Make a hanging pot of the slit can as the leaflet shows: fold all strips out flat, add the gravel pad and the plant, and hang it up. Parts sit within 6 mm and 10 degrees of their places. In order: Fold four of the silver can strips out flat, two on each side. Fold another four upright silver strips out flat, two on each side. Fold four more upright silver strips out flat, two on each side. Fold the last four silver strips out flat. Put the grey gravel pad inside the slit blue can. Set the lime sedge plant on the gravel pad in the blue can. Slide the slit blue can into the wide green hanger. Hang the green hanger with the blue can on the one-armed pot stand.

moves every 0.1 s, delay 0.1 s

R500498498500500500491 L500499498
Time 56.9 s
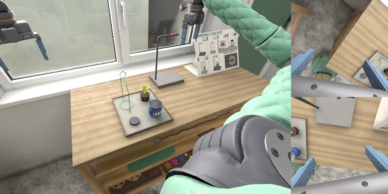C540 R556558436500600500571500570110e642557360 L394556362500600500571500571110e340516248

R497500494500499500500
R492505488500497500482
R485511477500495500500e499507500
R477517466500492500491e500514499
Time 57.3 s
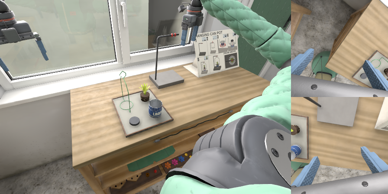C540 R554560432501600500569500572092e642558359 L394556362500600500571500571110e340516248

R472521459500490500500e500518499
R471523457500490500491e499515500
R471524457500490501500
R470524457499490501492
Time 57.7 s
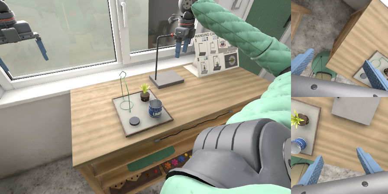C540 R544569418501600500560499580074e643565358 L394556362500600500571500571110e340516248

R470523457499490500500
R471523457500490500491
R471524457500490501500
R471524457499490501491
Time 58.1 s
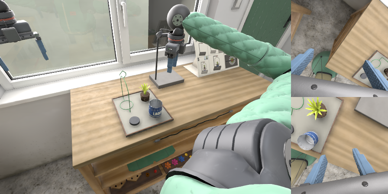C540 R530581397501600501545499589057e643566359 L394556362500600500571500571110e340516248

R472525458499490500500
R472528459500489500491 L500498499
R475533464500489501500e491496511
R479538469499489501491e490498511
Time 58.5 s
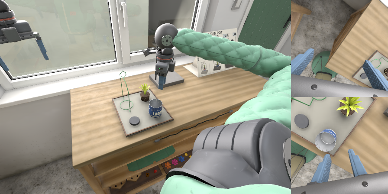C540 R517594380501600501530499595039e640563362 L394556362500600500571500571110e340516249

R486534479500491501500e492499508
R493527488500493500500e497499505
R498515495e498497503
Re498496503
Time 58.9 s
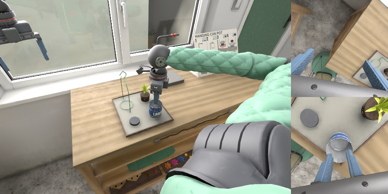C540 R513608372500600500519500598030e638564365 L394556362500600500571500571110e340516249

R500499499500500501500
hold
hold
hold
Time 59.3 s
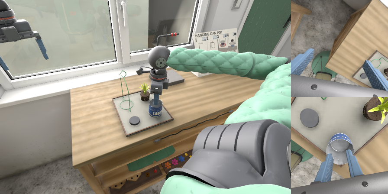C540 R512609372500600500518500598030e638564364 L394555362500600500571500571110e340516249

hold
R500497498
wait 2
R500500498
R500507499500499499500
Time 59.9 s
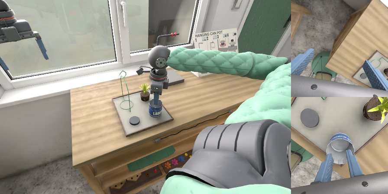C540 R512608372500600500518500598030e638564365 L394555362500600500571500571110e340516249

R500513501500499499529
R500509501
R500502499
hold
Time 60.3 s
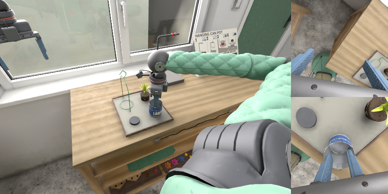C540 R512613373501600500517500599031e638563365 L394555362500600500571500571110e340516249

hold
hold
R500500499
R500507499
R500513499
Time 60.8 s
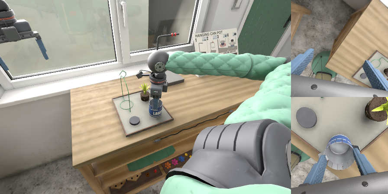C540 R512613373500600500517500599059e638564365 L394555362500600500571500571110e340516249

R500510499
R500503499
R500492499
R500485499500500500471
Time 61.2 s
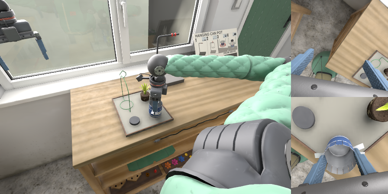C540 R512617373501600500517500599060e638564365 L394555362500600500571500571110e340516249

R500487498
hold
hold
hold
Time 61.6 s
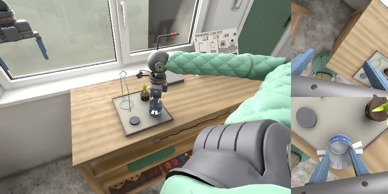C540 R512613372501600500517500599034e638564365 L394555362500600500571500571110e340516249

hold
R500498499500503500500
R500498499500520500500
R500498499500538500500
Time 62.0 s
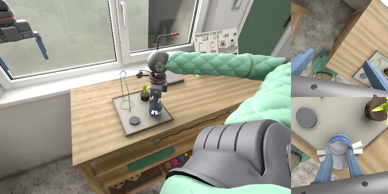C540 R512613373501600500519500598031e638564365 L394555362500600500571500571110e340516249

R500498499500545500500
R500499498500544500500
R500499498500530500500
R500498499500516500500
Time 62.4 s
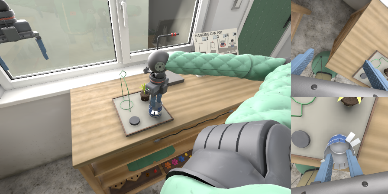C540 R512613373500600500573500569031e638564365 L394555362500600500571500571110e340516249

hold
hold
hold
R500499498501500500529
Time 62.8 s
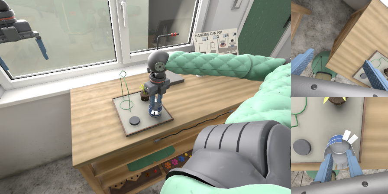C540 R512613373500600500582500558031e638565365 L394555362500600500571500571110e340516249

hold
R501498499500500500500
hold
hold
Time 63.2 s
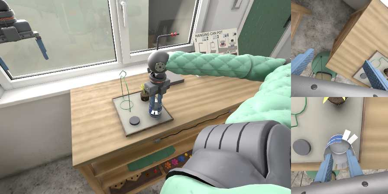C540 R512613373500600500582500558031e638565365 L394555362500600500571500571110e340516249

hold
hold
hold
R500503498
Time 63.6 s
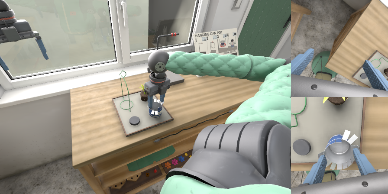C540 R512613373500600500582500558060e638565364 L394555362500600500571500571110e340516249

R500511498
R500512499
R500506499
R500497499
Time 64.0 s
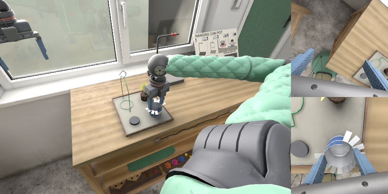C540 R512616373500600500582500558060e638565365 L394555362500600500571500571110e340516249

R500488499
R500485499501500500471
R500491498
hold
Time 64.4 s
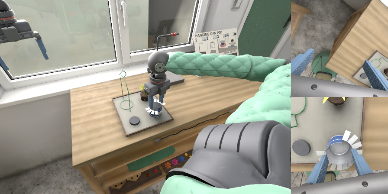C540 R512613373500600501582499558041e638565364 L394555362500600500571500571110e340516249

hold
R500498499500511500500
R500498499500530501500e500495501
R500498499500543501500
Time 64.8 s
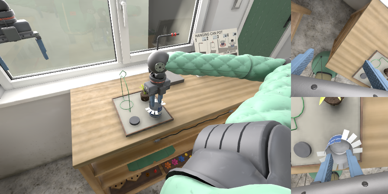C540 R512613373500600501589499546031e638565365 L394556362500600500571500571110e340516249

R500499498499546500500
R500499498499538500500
R500498499500523500500
R501498499500510500529
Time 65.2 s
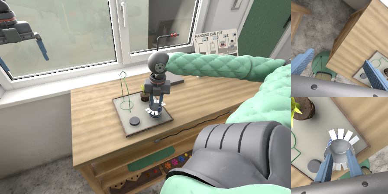C540 R512614373500600500599500488031e638566364 L394556362500600500571500571110e340517249

R501498499500503500500
hold
hold
hold
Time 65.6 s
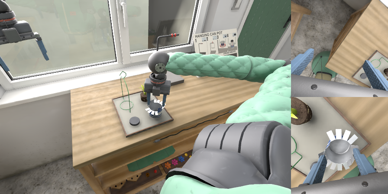C540 R512614373500600500598500483060e638566364 L394556362500600500571500571110e340516249

hold
R500503498
R500511498
R500512498
R500506499501500500497
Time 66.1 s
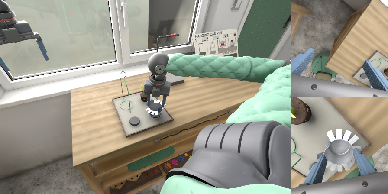C540 R512615373500600500599500483059e638566364 L394556362500600500571500571110e340516249

R500497499
R500488499500500500500
R500486499
R500491499
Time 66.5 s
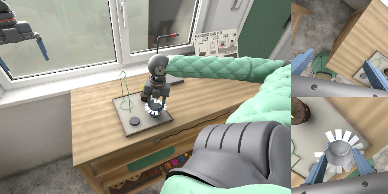C540 R512615372500600500599500483057e638566364 L394556362500600500571500571110e340517249

hold
hold
R500499499500500500474
hold
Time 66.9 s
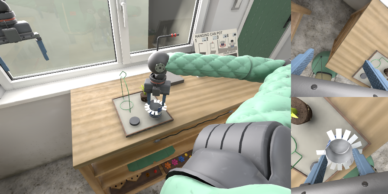C540 R512614373500600500599500483057e638566364 L394556362500600500571500571110e340516249

R500498498
hold
R500498499500511500500
R500499499500530500500
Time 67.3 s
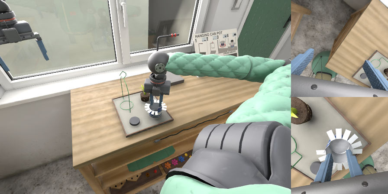C540 R512614372500600500598500481031e638566364 L394556362500600500571500571110e340516249

R500499499500542500500e499494503
R500498499500547500500
R500498498500538500500
R500498498500522500500
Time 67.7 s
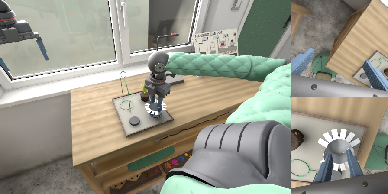C540 R512613373500600500569500427031e638565365 L394556362500600500571500571110e340516249

R501498499500510500528
hold
hold
hold
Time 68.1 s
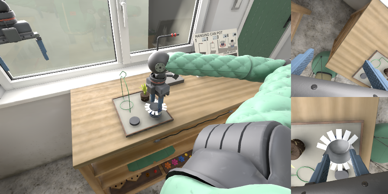C540 R512613373500600500557500418055e638566364 L394556362500600500571500571110e340516249

hold
hold
R500503498
R500511498
R500512499
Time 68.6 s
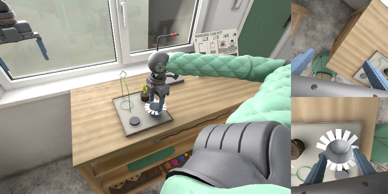C540 R512614373500600500558500418059e638566364 L394556362500600500571500571110e340516249

R500506499
R500497499
R500488499
R500485499
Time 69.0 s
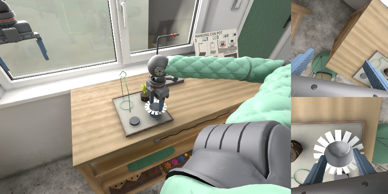C540 R512617373500600500558500418059e638566364 L394556363500600500571500571110e340516249

hold
hold
hold
hold
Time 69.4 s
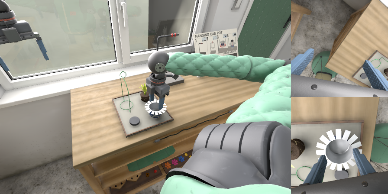C540 R512613373500600500558500418059e638566364 L394556362500600500571500571110e340516249

R503496502499500502500 L509504496501500500496
R505493505498501505500 L519509494501500501492
R508492508496501507500e512516484 L528513492501500501500
R509490511495501509503 L535517491502500501487
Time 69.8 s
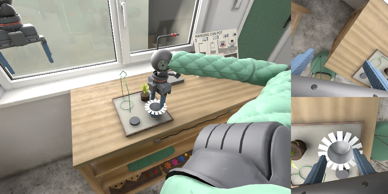C540 R514612374495600498557501418059e640570361 L400559361499600501571500571102e340517249

R509490513494501510500 L539521491502500502500
R509489515493501512500 L543523491502500502496
R509491516493501512500 L546524492502500502500
R507492517493501512500 L546524493502500501496e514506524
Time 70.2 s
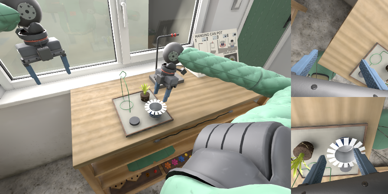C540 R518608381479597487556502417062e646581351 L417569358496600504571500571093e342519254

R505493517492501512500 L545523494502500501500e516504525
R503495516492501512500 L544523494502500502496
R502497516493502512500 L544523496502500502500
R501498517493502513500 L546524497502500502496
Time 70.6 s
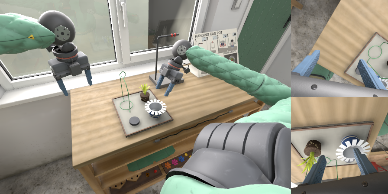C540 R520606389461589476554501416062e648590345 L437580356493600506571500571085e348520264

R499499516493501513500 L545523498502500502500
R496501516493501513503 L545523500503500502495
R494503517493501512500e497503503 L545523501
R493504517493502512500 L545523502502501501496
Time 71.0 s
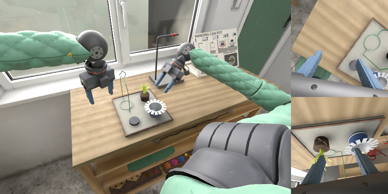C540 R519607396446578469552502415064e647597341 L454590356490599509571501571076e358523277

R491506517492502512500 L544523504503501502500
R489508517492501513500 L545525505503500502496
R488511515493501513500 L539528505503500502500
R487514513493502512500 L532534504502500502500
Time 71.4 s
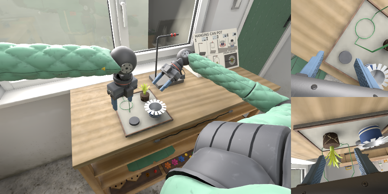C540 R514611405431560460550501414065e645599343 L476603359487598513571500571068e372526291

R487516507493502511500 L522540502
R487517501494501511500 L513543501501500500500
R491514497496501508500 L505533500
R495508497498501505500e496508500 L502522499
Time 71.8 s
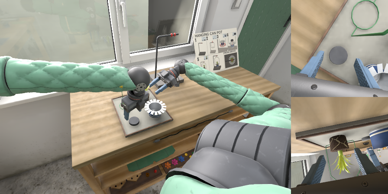C540 R508619407421544456549500413065e641606343 L485621360485598514571500571068e382535299

R498503497e498502502 L500509498e505506504
L500501498
R501498499500500500500
hold
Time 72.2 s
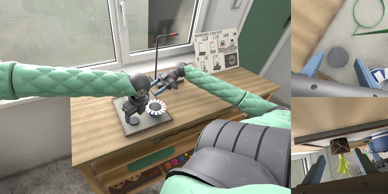C540 R508620407420541456548501412065e641608342 L485625360485598515571500571068e383537300

hold
hold
R500498498 L500497498
hold
hold
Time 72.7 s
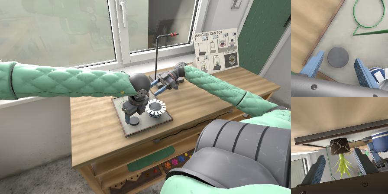C540 R508620407420541456548500412065e641608342 L485625360485598515571500571068e383537300

hold
L500503499
L499508499
L499509499
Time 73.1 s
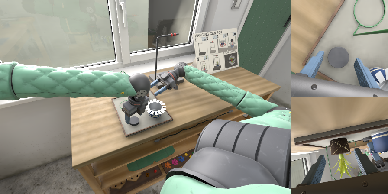C540 R508620407420541456548500412065e641608342 L485625360485598515571500571068e383538300

L499508498
L499504498
hold
L500498499
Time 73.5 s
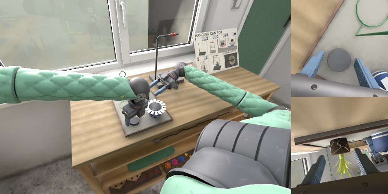C540 R508620407420541456548500412065e641608342 L484629360485598515571500571068e383540300

L500498499500500500478
hold
hold
hold
hold
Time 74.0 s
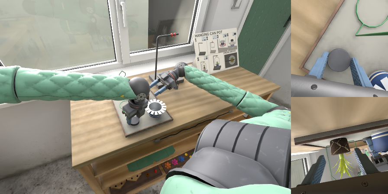C540 R508620407420541456548500412065e641608342 L484629360485598514571500571049e383540300

hold
L500499498501500500495
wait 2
L500499499
hold
L501495499
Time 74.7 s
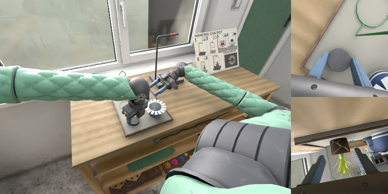C540 R508620407420541456548500412065e641608342 L484629360485598515571500571049e383540300

L501487500500500500500
L502474500
L503461500
L506460506
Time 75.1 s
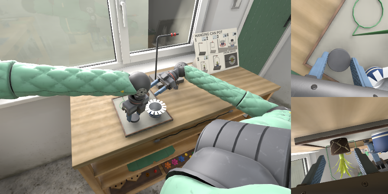C540 R508620407420541456548500412065e641608342 L485621360485598515571500571049e383537300

L509474515
L519486521
L531493525
L540497518
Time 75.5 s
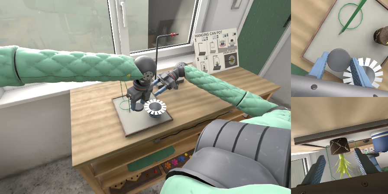C540 R508620407420541456548500412065e641608342 L492611368485598514571500571049e388531302

L543499506
L538501500
L526503501
L514503503
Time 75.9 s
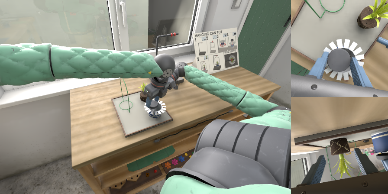C540 R507620407420541456548501412065e640608342 L508612372485598515571500570049e403532309

hold
hold
hold
hold
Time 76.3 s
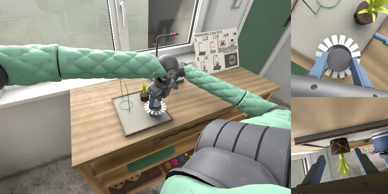C540 R507620407420541456548500412065e640608342 L510613373485598515571500571049e407533311

L500503498
L500508498
L500506499
L499501499500500500513
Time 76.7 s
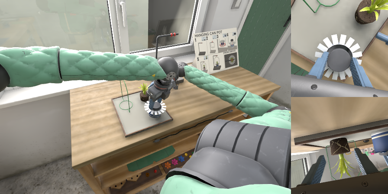C540 R507620407420541456548500412065e640608342 L510615373485598515571500571049e407534311

hold
L500499498
hold
hold
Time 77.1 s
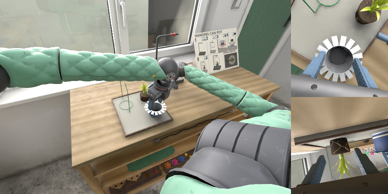C540 R507620407420541456548501412065e640608342 L510616373485598515571500571062e407535311

L500498499
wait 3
Re502488506
Re505477509
Re506472510
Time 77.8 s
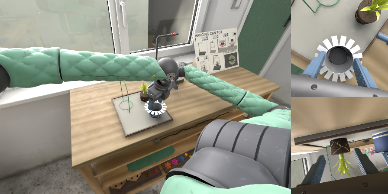C540 R507620407420541456548500412065e641606342 L510616373485598515571500571062e407535311

Re505473510
Re504475509
Re503474510
Re502473511
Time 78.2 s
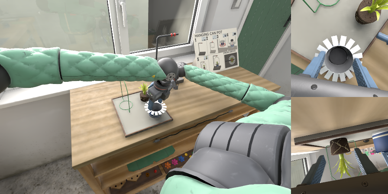C540 R507621407420541456548501412065e644596345 L510616373485598515571500571062e407535311

Re501477510
Re500480509
hold
hold
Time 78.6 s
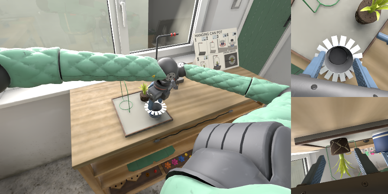C540 R507621407420541456548500412065e646586347 L510616373485598515571500571062e407535311

hold
R494498495 L499491498
R487498491500500500497 L496483495
R480498487 L485477486
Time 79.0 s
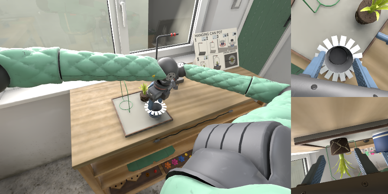C540 R506621406420541456548500412065e645585348 L510615372485598515571500570062e406534311

R477498486 L474476477
R481497488500500500497 L467478472
R489498492 L465481469
R496498496500500500497 L464482468
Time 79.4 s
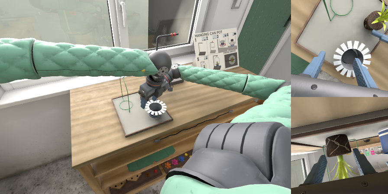C540 R498620402420541456548500412059e643582352 L502606366485598515571500571062e395528305

L464483468
R500498498500500500497 L464483468
Re497493506 L463483467
L463483468
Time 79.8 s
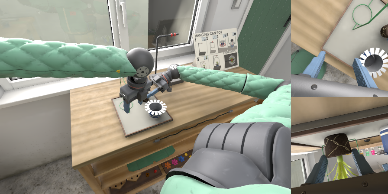C540 R497620401420541456548500412054e643582353 L484598351486598515571499570062e378523294

R501498498500500500497 L462483468
L465483469
L468484470
R500498499 L475488477
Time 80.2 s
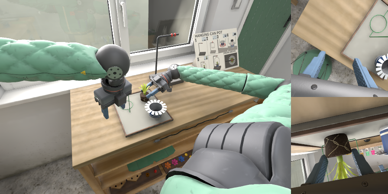C540 R497620401420541456548500412054e644581353 L469591337486598515571499570062e362518279

L484493486
L492496493
hold
hold
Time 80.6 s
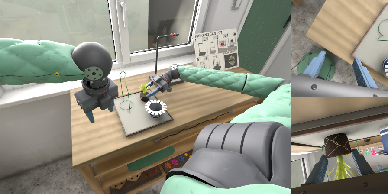C540 R497620401420541456548500412054e644581353 L461588330485598515571500570062e355517271

R501489497
R502478495500501500500
R504465489500502500500
R508458481500503500500
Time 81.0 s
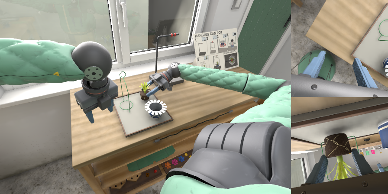C540 R497616400420541456548500412054e645582352 L461588330485598515571500571062e355517271

R514467469500503500500e514517472
R519480458500503501500e516530459
R521492453500503501500e514541451
R521499453500502500500e512537451
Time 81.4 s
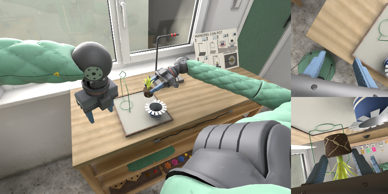C540 R502604391418541460544500410054e651592337 L461588330485598515571500571062e355517271

R516502464499501500500e509521464
R510502475499501500500e504518474
R505501487e499514487
hold
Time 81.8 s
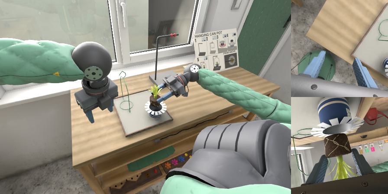C540 R510604373416541463540500408054e655605319 L461588331485598515571500571062e355517272

hold
hold
R500509498
R500519498
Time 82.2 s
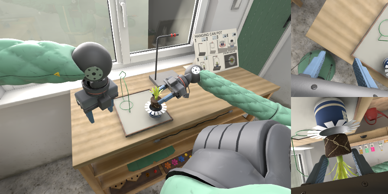C540 R511605372416541463540499408054e655607318 L461588331485598515571500571062e355517272

R500521498
R500517499
R500510499
R500503499501500500526
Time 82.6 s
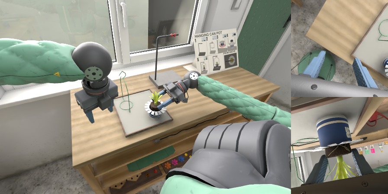C540 R511612372417541463540499409054e655609316 L461588331485598515571500571062e355517272

hold
R500498499500500500500
hold
hold
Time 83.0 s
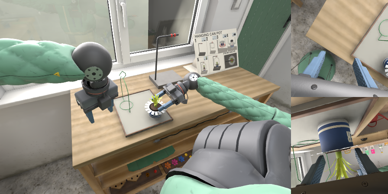C540 R511614372417541463541500409077e655609315 L461588331485598515571500571062e355517272

hold
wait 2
R507498501
R516498505500500501500
R527497510
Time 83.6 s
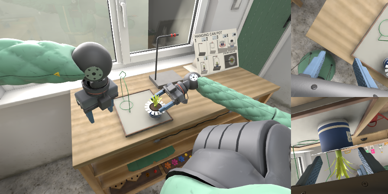C540 R512614373416541463540500409080e655609315 L461588331485598515571500571062e355517272

R534499513500500501500e503504486
R525515510500500502500e502505488
R510529503499500502497
R501529499
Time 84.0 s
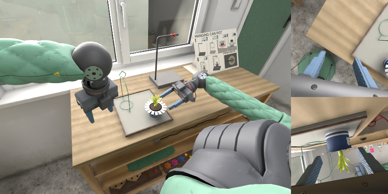C540 R523615377416539463540500408080e656612308 L461588331485598515571500571062e355517272

R498520498
R499509498
hold
R500498499
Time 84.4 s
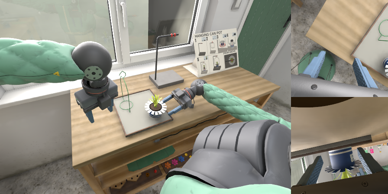C540 R524626378415537462540500409077e656614306 L461588331485598515571500571062e355517271

hold
hold
hold
R493498496
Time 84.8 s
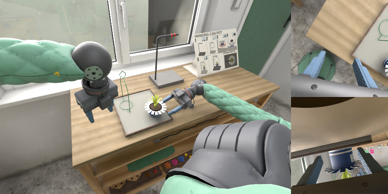C540 R524626378415538463540500409077e656614306 L461588331485598515571500571062e355517272

R484498492500500500497
R476498489
R473499487
R478498489500500501497
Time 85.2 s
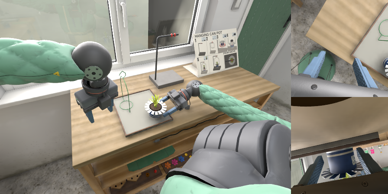C540 R516626374415538462541500409074e655614309 L461588331485598515571500571062e355517272

R486498493
R493498496
hold
hold
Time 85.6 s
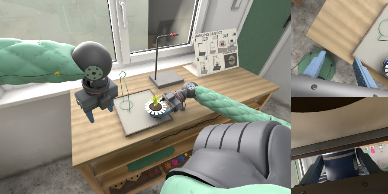C540 R510626372415537462540500409071e654614312 L461588331485598515571500571062e355517272

R500498498501500500497
hold
R500499499500500500497
hold
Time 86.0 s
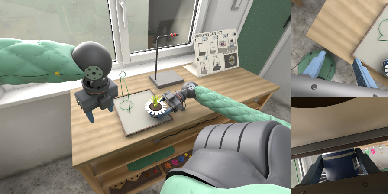C540 R510626372415537463540501409065e654614312 L461588331485598515571500571062e355517272

R501498499500500500497
hold
R500498499500500500497
hold
hold
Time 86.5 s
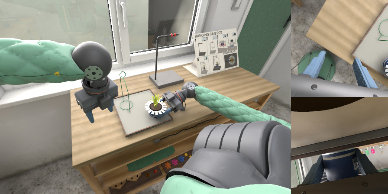C540 R510626372415537462540500409063e654614312 L461588331485598515571500571062e355517272

hold
R496493501
R491489506
R482491518e490491535
R473497528e485487549
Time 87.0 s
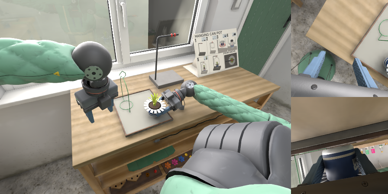C540 R509625373415537462540500409063e653614315 L461588331485598515571500571062e355517272

R467499533
R465499534
R463499530
R464499522
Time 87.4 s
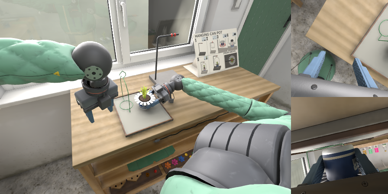C540 R495624387415537462541500409063e645608337 L461588331485598515571500571062e355517271

R471498511
R480498501
R491499497
R498498498
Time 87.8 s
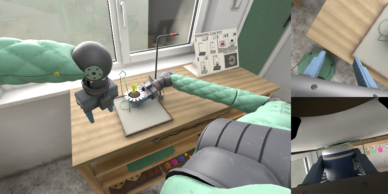C540 R482624393415537462541500409063e638603350 L461588330485598515571500571062e355517271

hold
hold
R491498495e494495510
R482498491
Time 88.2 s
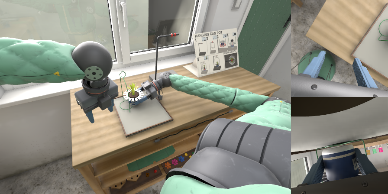C540 R481624393415537463540500409063e638602351 L461588330485598515571500571062e355517271

R478498489
R479499488
R486501492
R495504496
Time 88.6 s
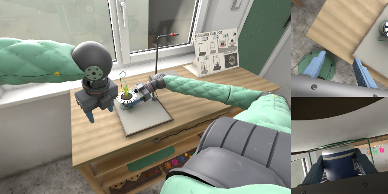C540 R472625389415537462541500409063e634600357 L461588330485598515571500571062e355517271

R499503498
R500501498500500500515
hold
hold
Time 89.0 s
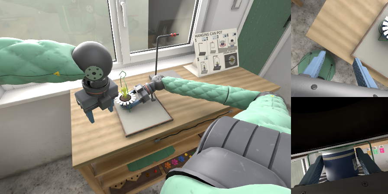C540 R471626388415537462541500409071e633600358 L461588330485598515571500571062e355517271

hold
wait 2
R508497502502499500500
R518496507503499499500
R531495512504499499500e508516481
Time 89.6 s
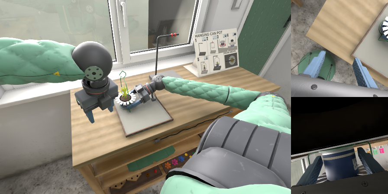C540 R472626389415538462541501409078e634600357 L461588330485598515571500571062e355517271

R540493516506498498497e510521475
R537490514509496497500e509504486
R528485511512494496500
R515482506514492495495
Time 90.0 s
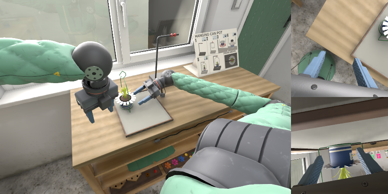C540 R486624395417542463543507410075e639604348 L461588330485598515571500571062e355517271

R507480502516491495490
R503479500516491495500
R502480500515491494496
R501480501515490494500
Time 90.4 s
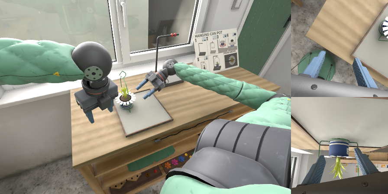C540 R492616398426557465556524421065e640597352 L461588330485598515571500571062e355517271

R500480501515490494497
R500479501515490494500
R499480501514489495497
R498480502514489494500
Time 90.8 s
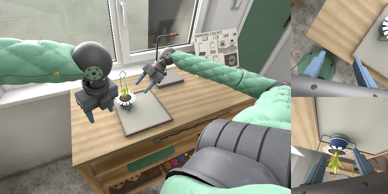C540 R492608399437571470569535437058e638586358 L461588330485598515571500571062e355517271

R497481502513489494497
R495480502513488493500
R493481502512487493496
R491482502511487493500
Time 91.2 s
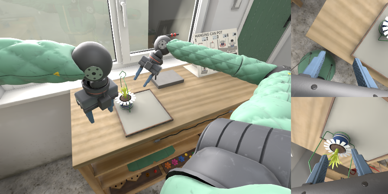C540 R491600401449582475582538458052e634571366 L461588330485598515571500571062e355517271

R490482503511487493497
R489482503511487493500
R489482502510487493497
R488483502510486492500e472443515
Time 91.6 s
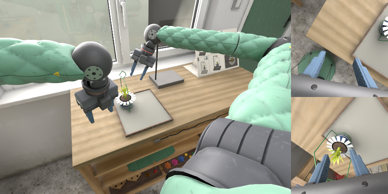C540 R486593402463591481592534482045e627546374 L461588330485598515571500571062e355517271

R486484503510486492497
R485483503509486492500
R484483502509486492497
R483489500508486492500
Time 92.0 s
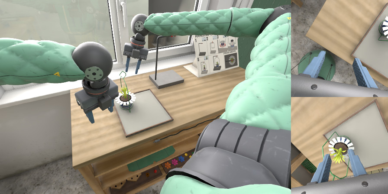C540 R481587404476596487597525504039e615523380 L461588330485598515571500571062e356517271

R482495497508486491500
R481502494507486491500
R481506493506487492500
R485507493504489493500
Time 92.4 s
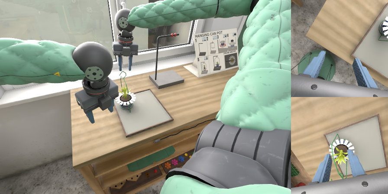C540 R472585404492600496595508530036e599505383 L461588330485598515571500571062e356517271

R490504494503493496500
R496501496501497498500
hold
hold
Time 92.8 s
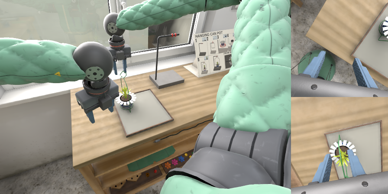C540 R468587402500600500591500541036e589498385 L462588330485598515571500571062e357517272

hold
R499508499501500500492
R499518499501500500484e492509508
R500522500500501501500
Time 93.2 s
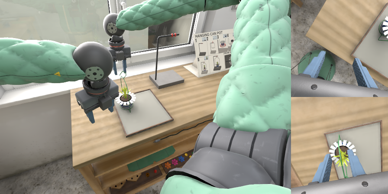C540 R467588402500600500591500541036e588498385 L461588330485598515571500571062e356517271

R500520500
R501511499
hold
L500498498
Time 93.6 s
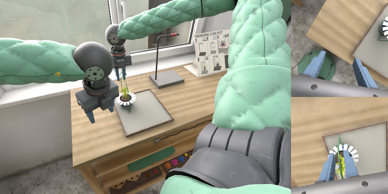C540 R467598402499600500592500540020e587502387 L461588330485598515571500571062e356517271

R500498498500500500480
hold
hold
hold
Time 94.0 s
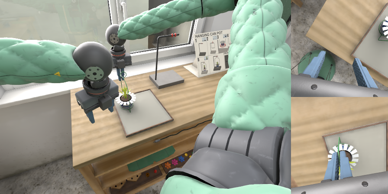C540 R467597402499600500592501540003e587502387 L461588330485598515571500571062e356517271

hold
hold
R500489498
R500480498
R500472498
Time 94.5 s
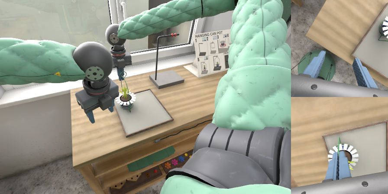C540 R468596402499600500592500540002e587501386 L461588330485598515571500571062e356517271

R500470499
R500473499
R501478499
R507474501500503500500
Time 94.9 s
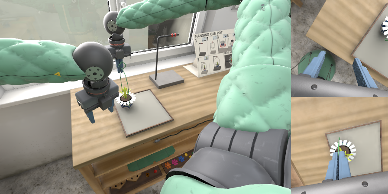C540 R467585402499600500592501540002e589498384 L461588330485598515571500571062e356517271

R515471505500506500500e513502495
R528476510500512500500e524512494
R540487514500517499500e532521493
R545493516500519499500
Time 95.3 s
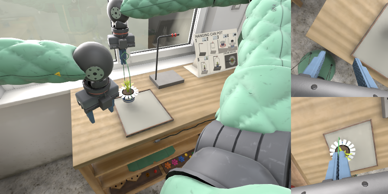C540 R474575405499600500595501531002e598500381 L462588330485598515571500571062e356517272

R544495517500519500500
R544496517500519500500
R545496516500519499500
R546496516500519499500e529548493
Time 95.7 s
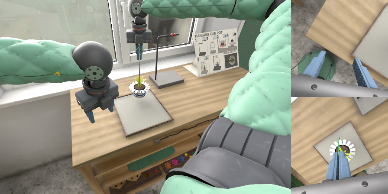C540 R491573412499600501600501506002e615514376 L461588330485598515571500570062e356517271

R546496517500519499500e527557494
R546496517499519499500
R546495517499520499500
R545496517500519499500
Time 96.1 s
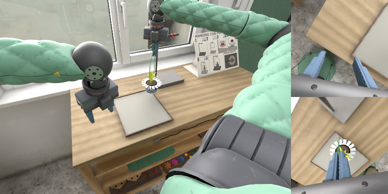C540 R514572421499600500596501473002e628541373 L461588330485598515571500570062e355517271

R544496516500518499500
R535496512500515500500e501539495
R526496508500511499500e505512494
R521496506500509499500e510494492
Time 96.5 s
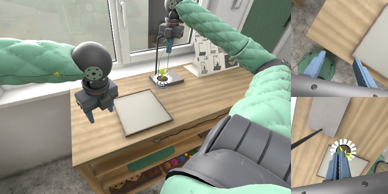C540 R531571428499600500586501449002e630570370 L461588330485598515571500570062e355517271

R521496506500509500500e511491491
R522497507500509500500e509493492
R523497509500510500500e509494492
R523497509500510500500e509494492
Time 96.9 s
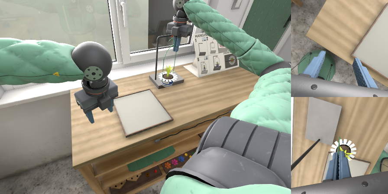C540 R541570432500600501578501437002e634570367 L461588330485598515571500571062e355517271

R523496508500510500500e508494493
R525495512500512500500e508494493
R528495519500516500500e505492496
R523496528500518500500
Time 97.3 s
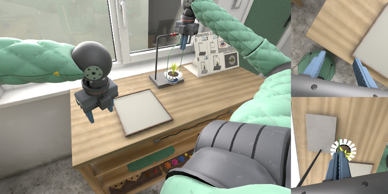C540 R551569437500600501567501425002e638568363 L461588330485598515571500571062e355517271

R512497534500518500500
R502497532500515500500
R495496523500510500500
R495496512501505500500
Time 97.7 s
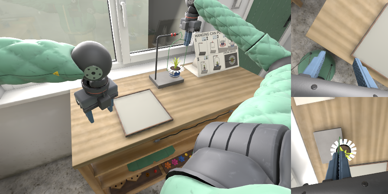C540 R557569451500600500545500411002e636563365 L461588330485598515571500571062e355517271

hold
hold
R500498498
hold
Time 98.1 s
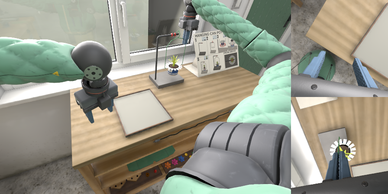C540 R556568455500600501541501409002e635560367 L461588330485598515571500571062e355517271

hold
hold
R499497498
hold
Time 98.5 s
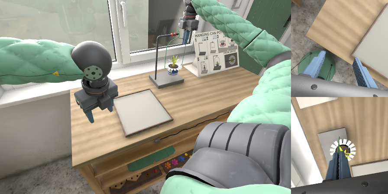C540 R556569455500600501541501409002e635560367 L461588330485598515571500571062e355517271

hold
R497497504500501501500
R495497510
R494497512500501500500
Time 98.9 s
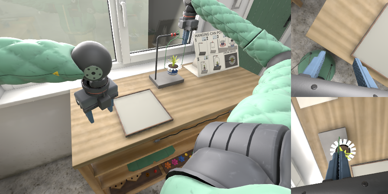C540 R555568456500600501540501409002e634559367 L461588330485598515571500571062e355517271

R494498510
R495500509
R496502507
R497504506
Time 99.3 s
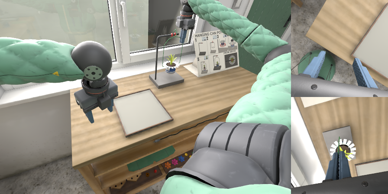C540 R553569461500600501540501408002e632555370 L461588330485598515571500571062e355517271

R498506505
R498507503
R499506500
R499503498
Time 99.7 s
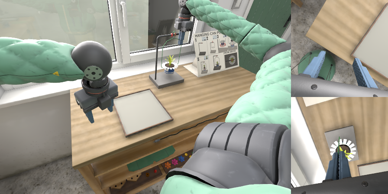C540 R552572464500600501540501408002e631553371 L461588330485598515571500571062e355517271

R500501498500500500522
R500499498
hold
hold
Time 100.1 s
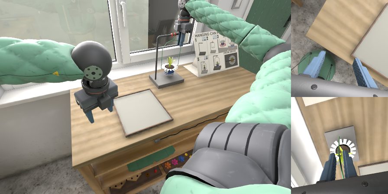C540 R552574464500600501540501408024e631554371 L461588330485598515571500571062e355517271

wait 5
R501498498
hold
hold
hold
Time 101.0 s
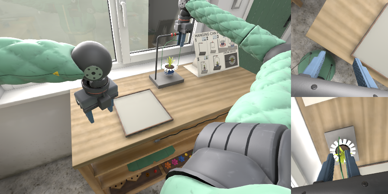C540 R552574464500600501540501408024e631554371 L461588330485598515571500571062e355517271

R506493501500500500509
R514487504500500500520
R524479504
R531473502500500500530
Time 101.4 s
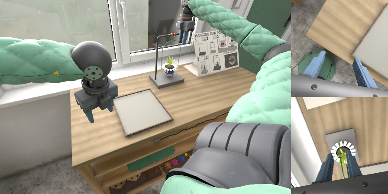C540 R556571466500600500540500408039e631554371 L461588330485598515571500571062e355517271

R525476499
R513485496
R507488494
R507489494
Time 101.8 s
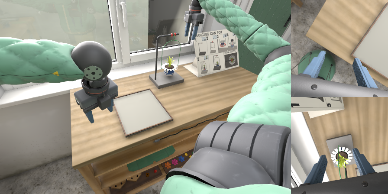C540 R565563466499600500540501408057e632556369 L461588330485598515571500570062e355517271

R508489494
R508489494
R508489495e501493499 Le502503504
R507489495500500500513e501491500
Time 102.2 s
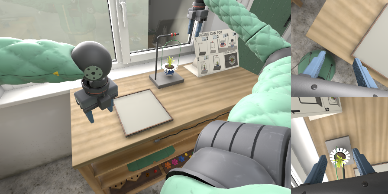C540 R569559464500600500540501408057e633557369 L461588330485598515571500571062e355517271

R506491495e501491499 Le503503504
R504493496e501493500
R503494497e500492500 Le502503503
R503494496e500494501
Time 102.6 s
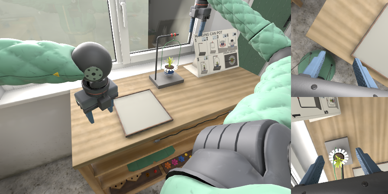C540 R571556463499600500540501408070e635556367 L461588330485598515571500571062e355517271

R504495496e500496501
R504494496501500500500e501495499 Le502502503
R503495496
hold
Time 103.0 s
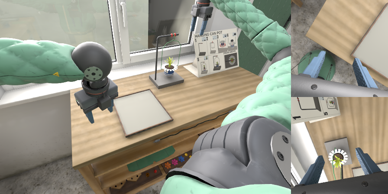C540 R573555462500600501540501408070e636554366 L461588330485598515571500571062e355517271

hold
hold
hold
hold
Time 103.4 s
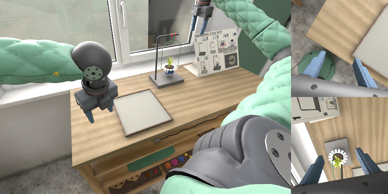C540 R573555462500600501540501408070e636554366 L461588330485598515571500571062e355517271

hold
hold
hold
hold
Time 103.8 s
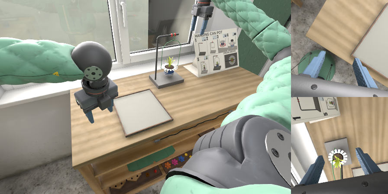C540 R573555462500600501540501408070e636554366 L461588330485598515571500571062e355517271

done
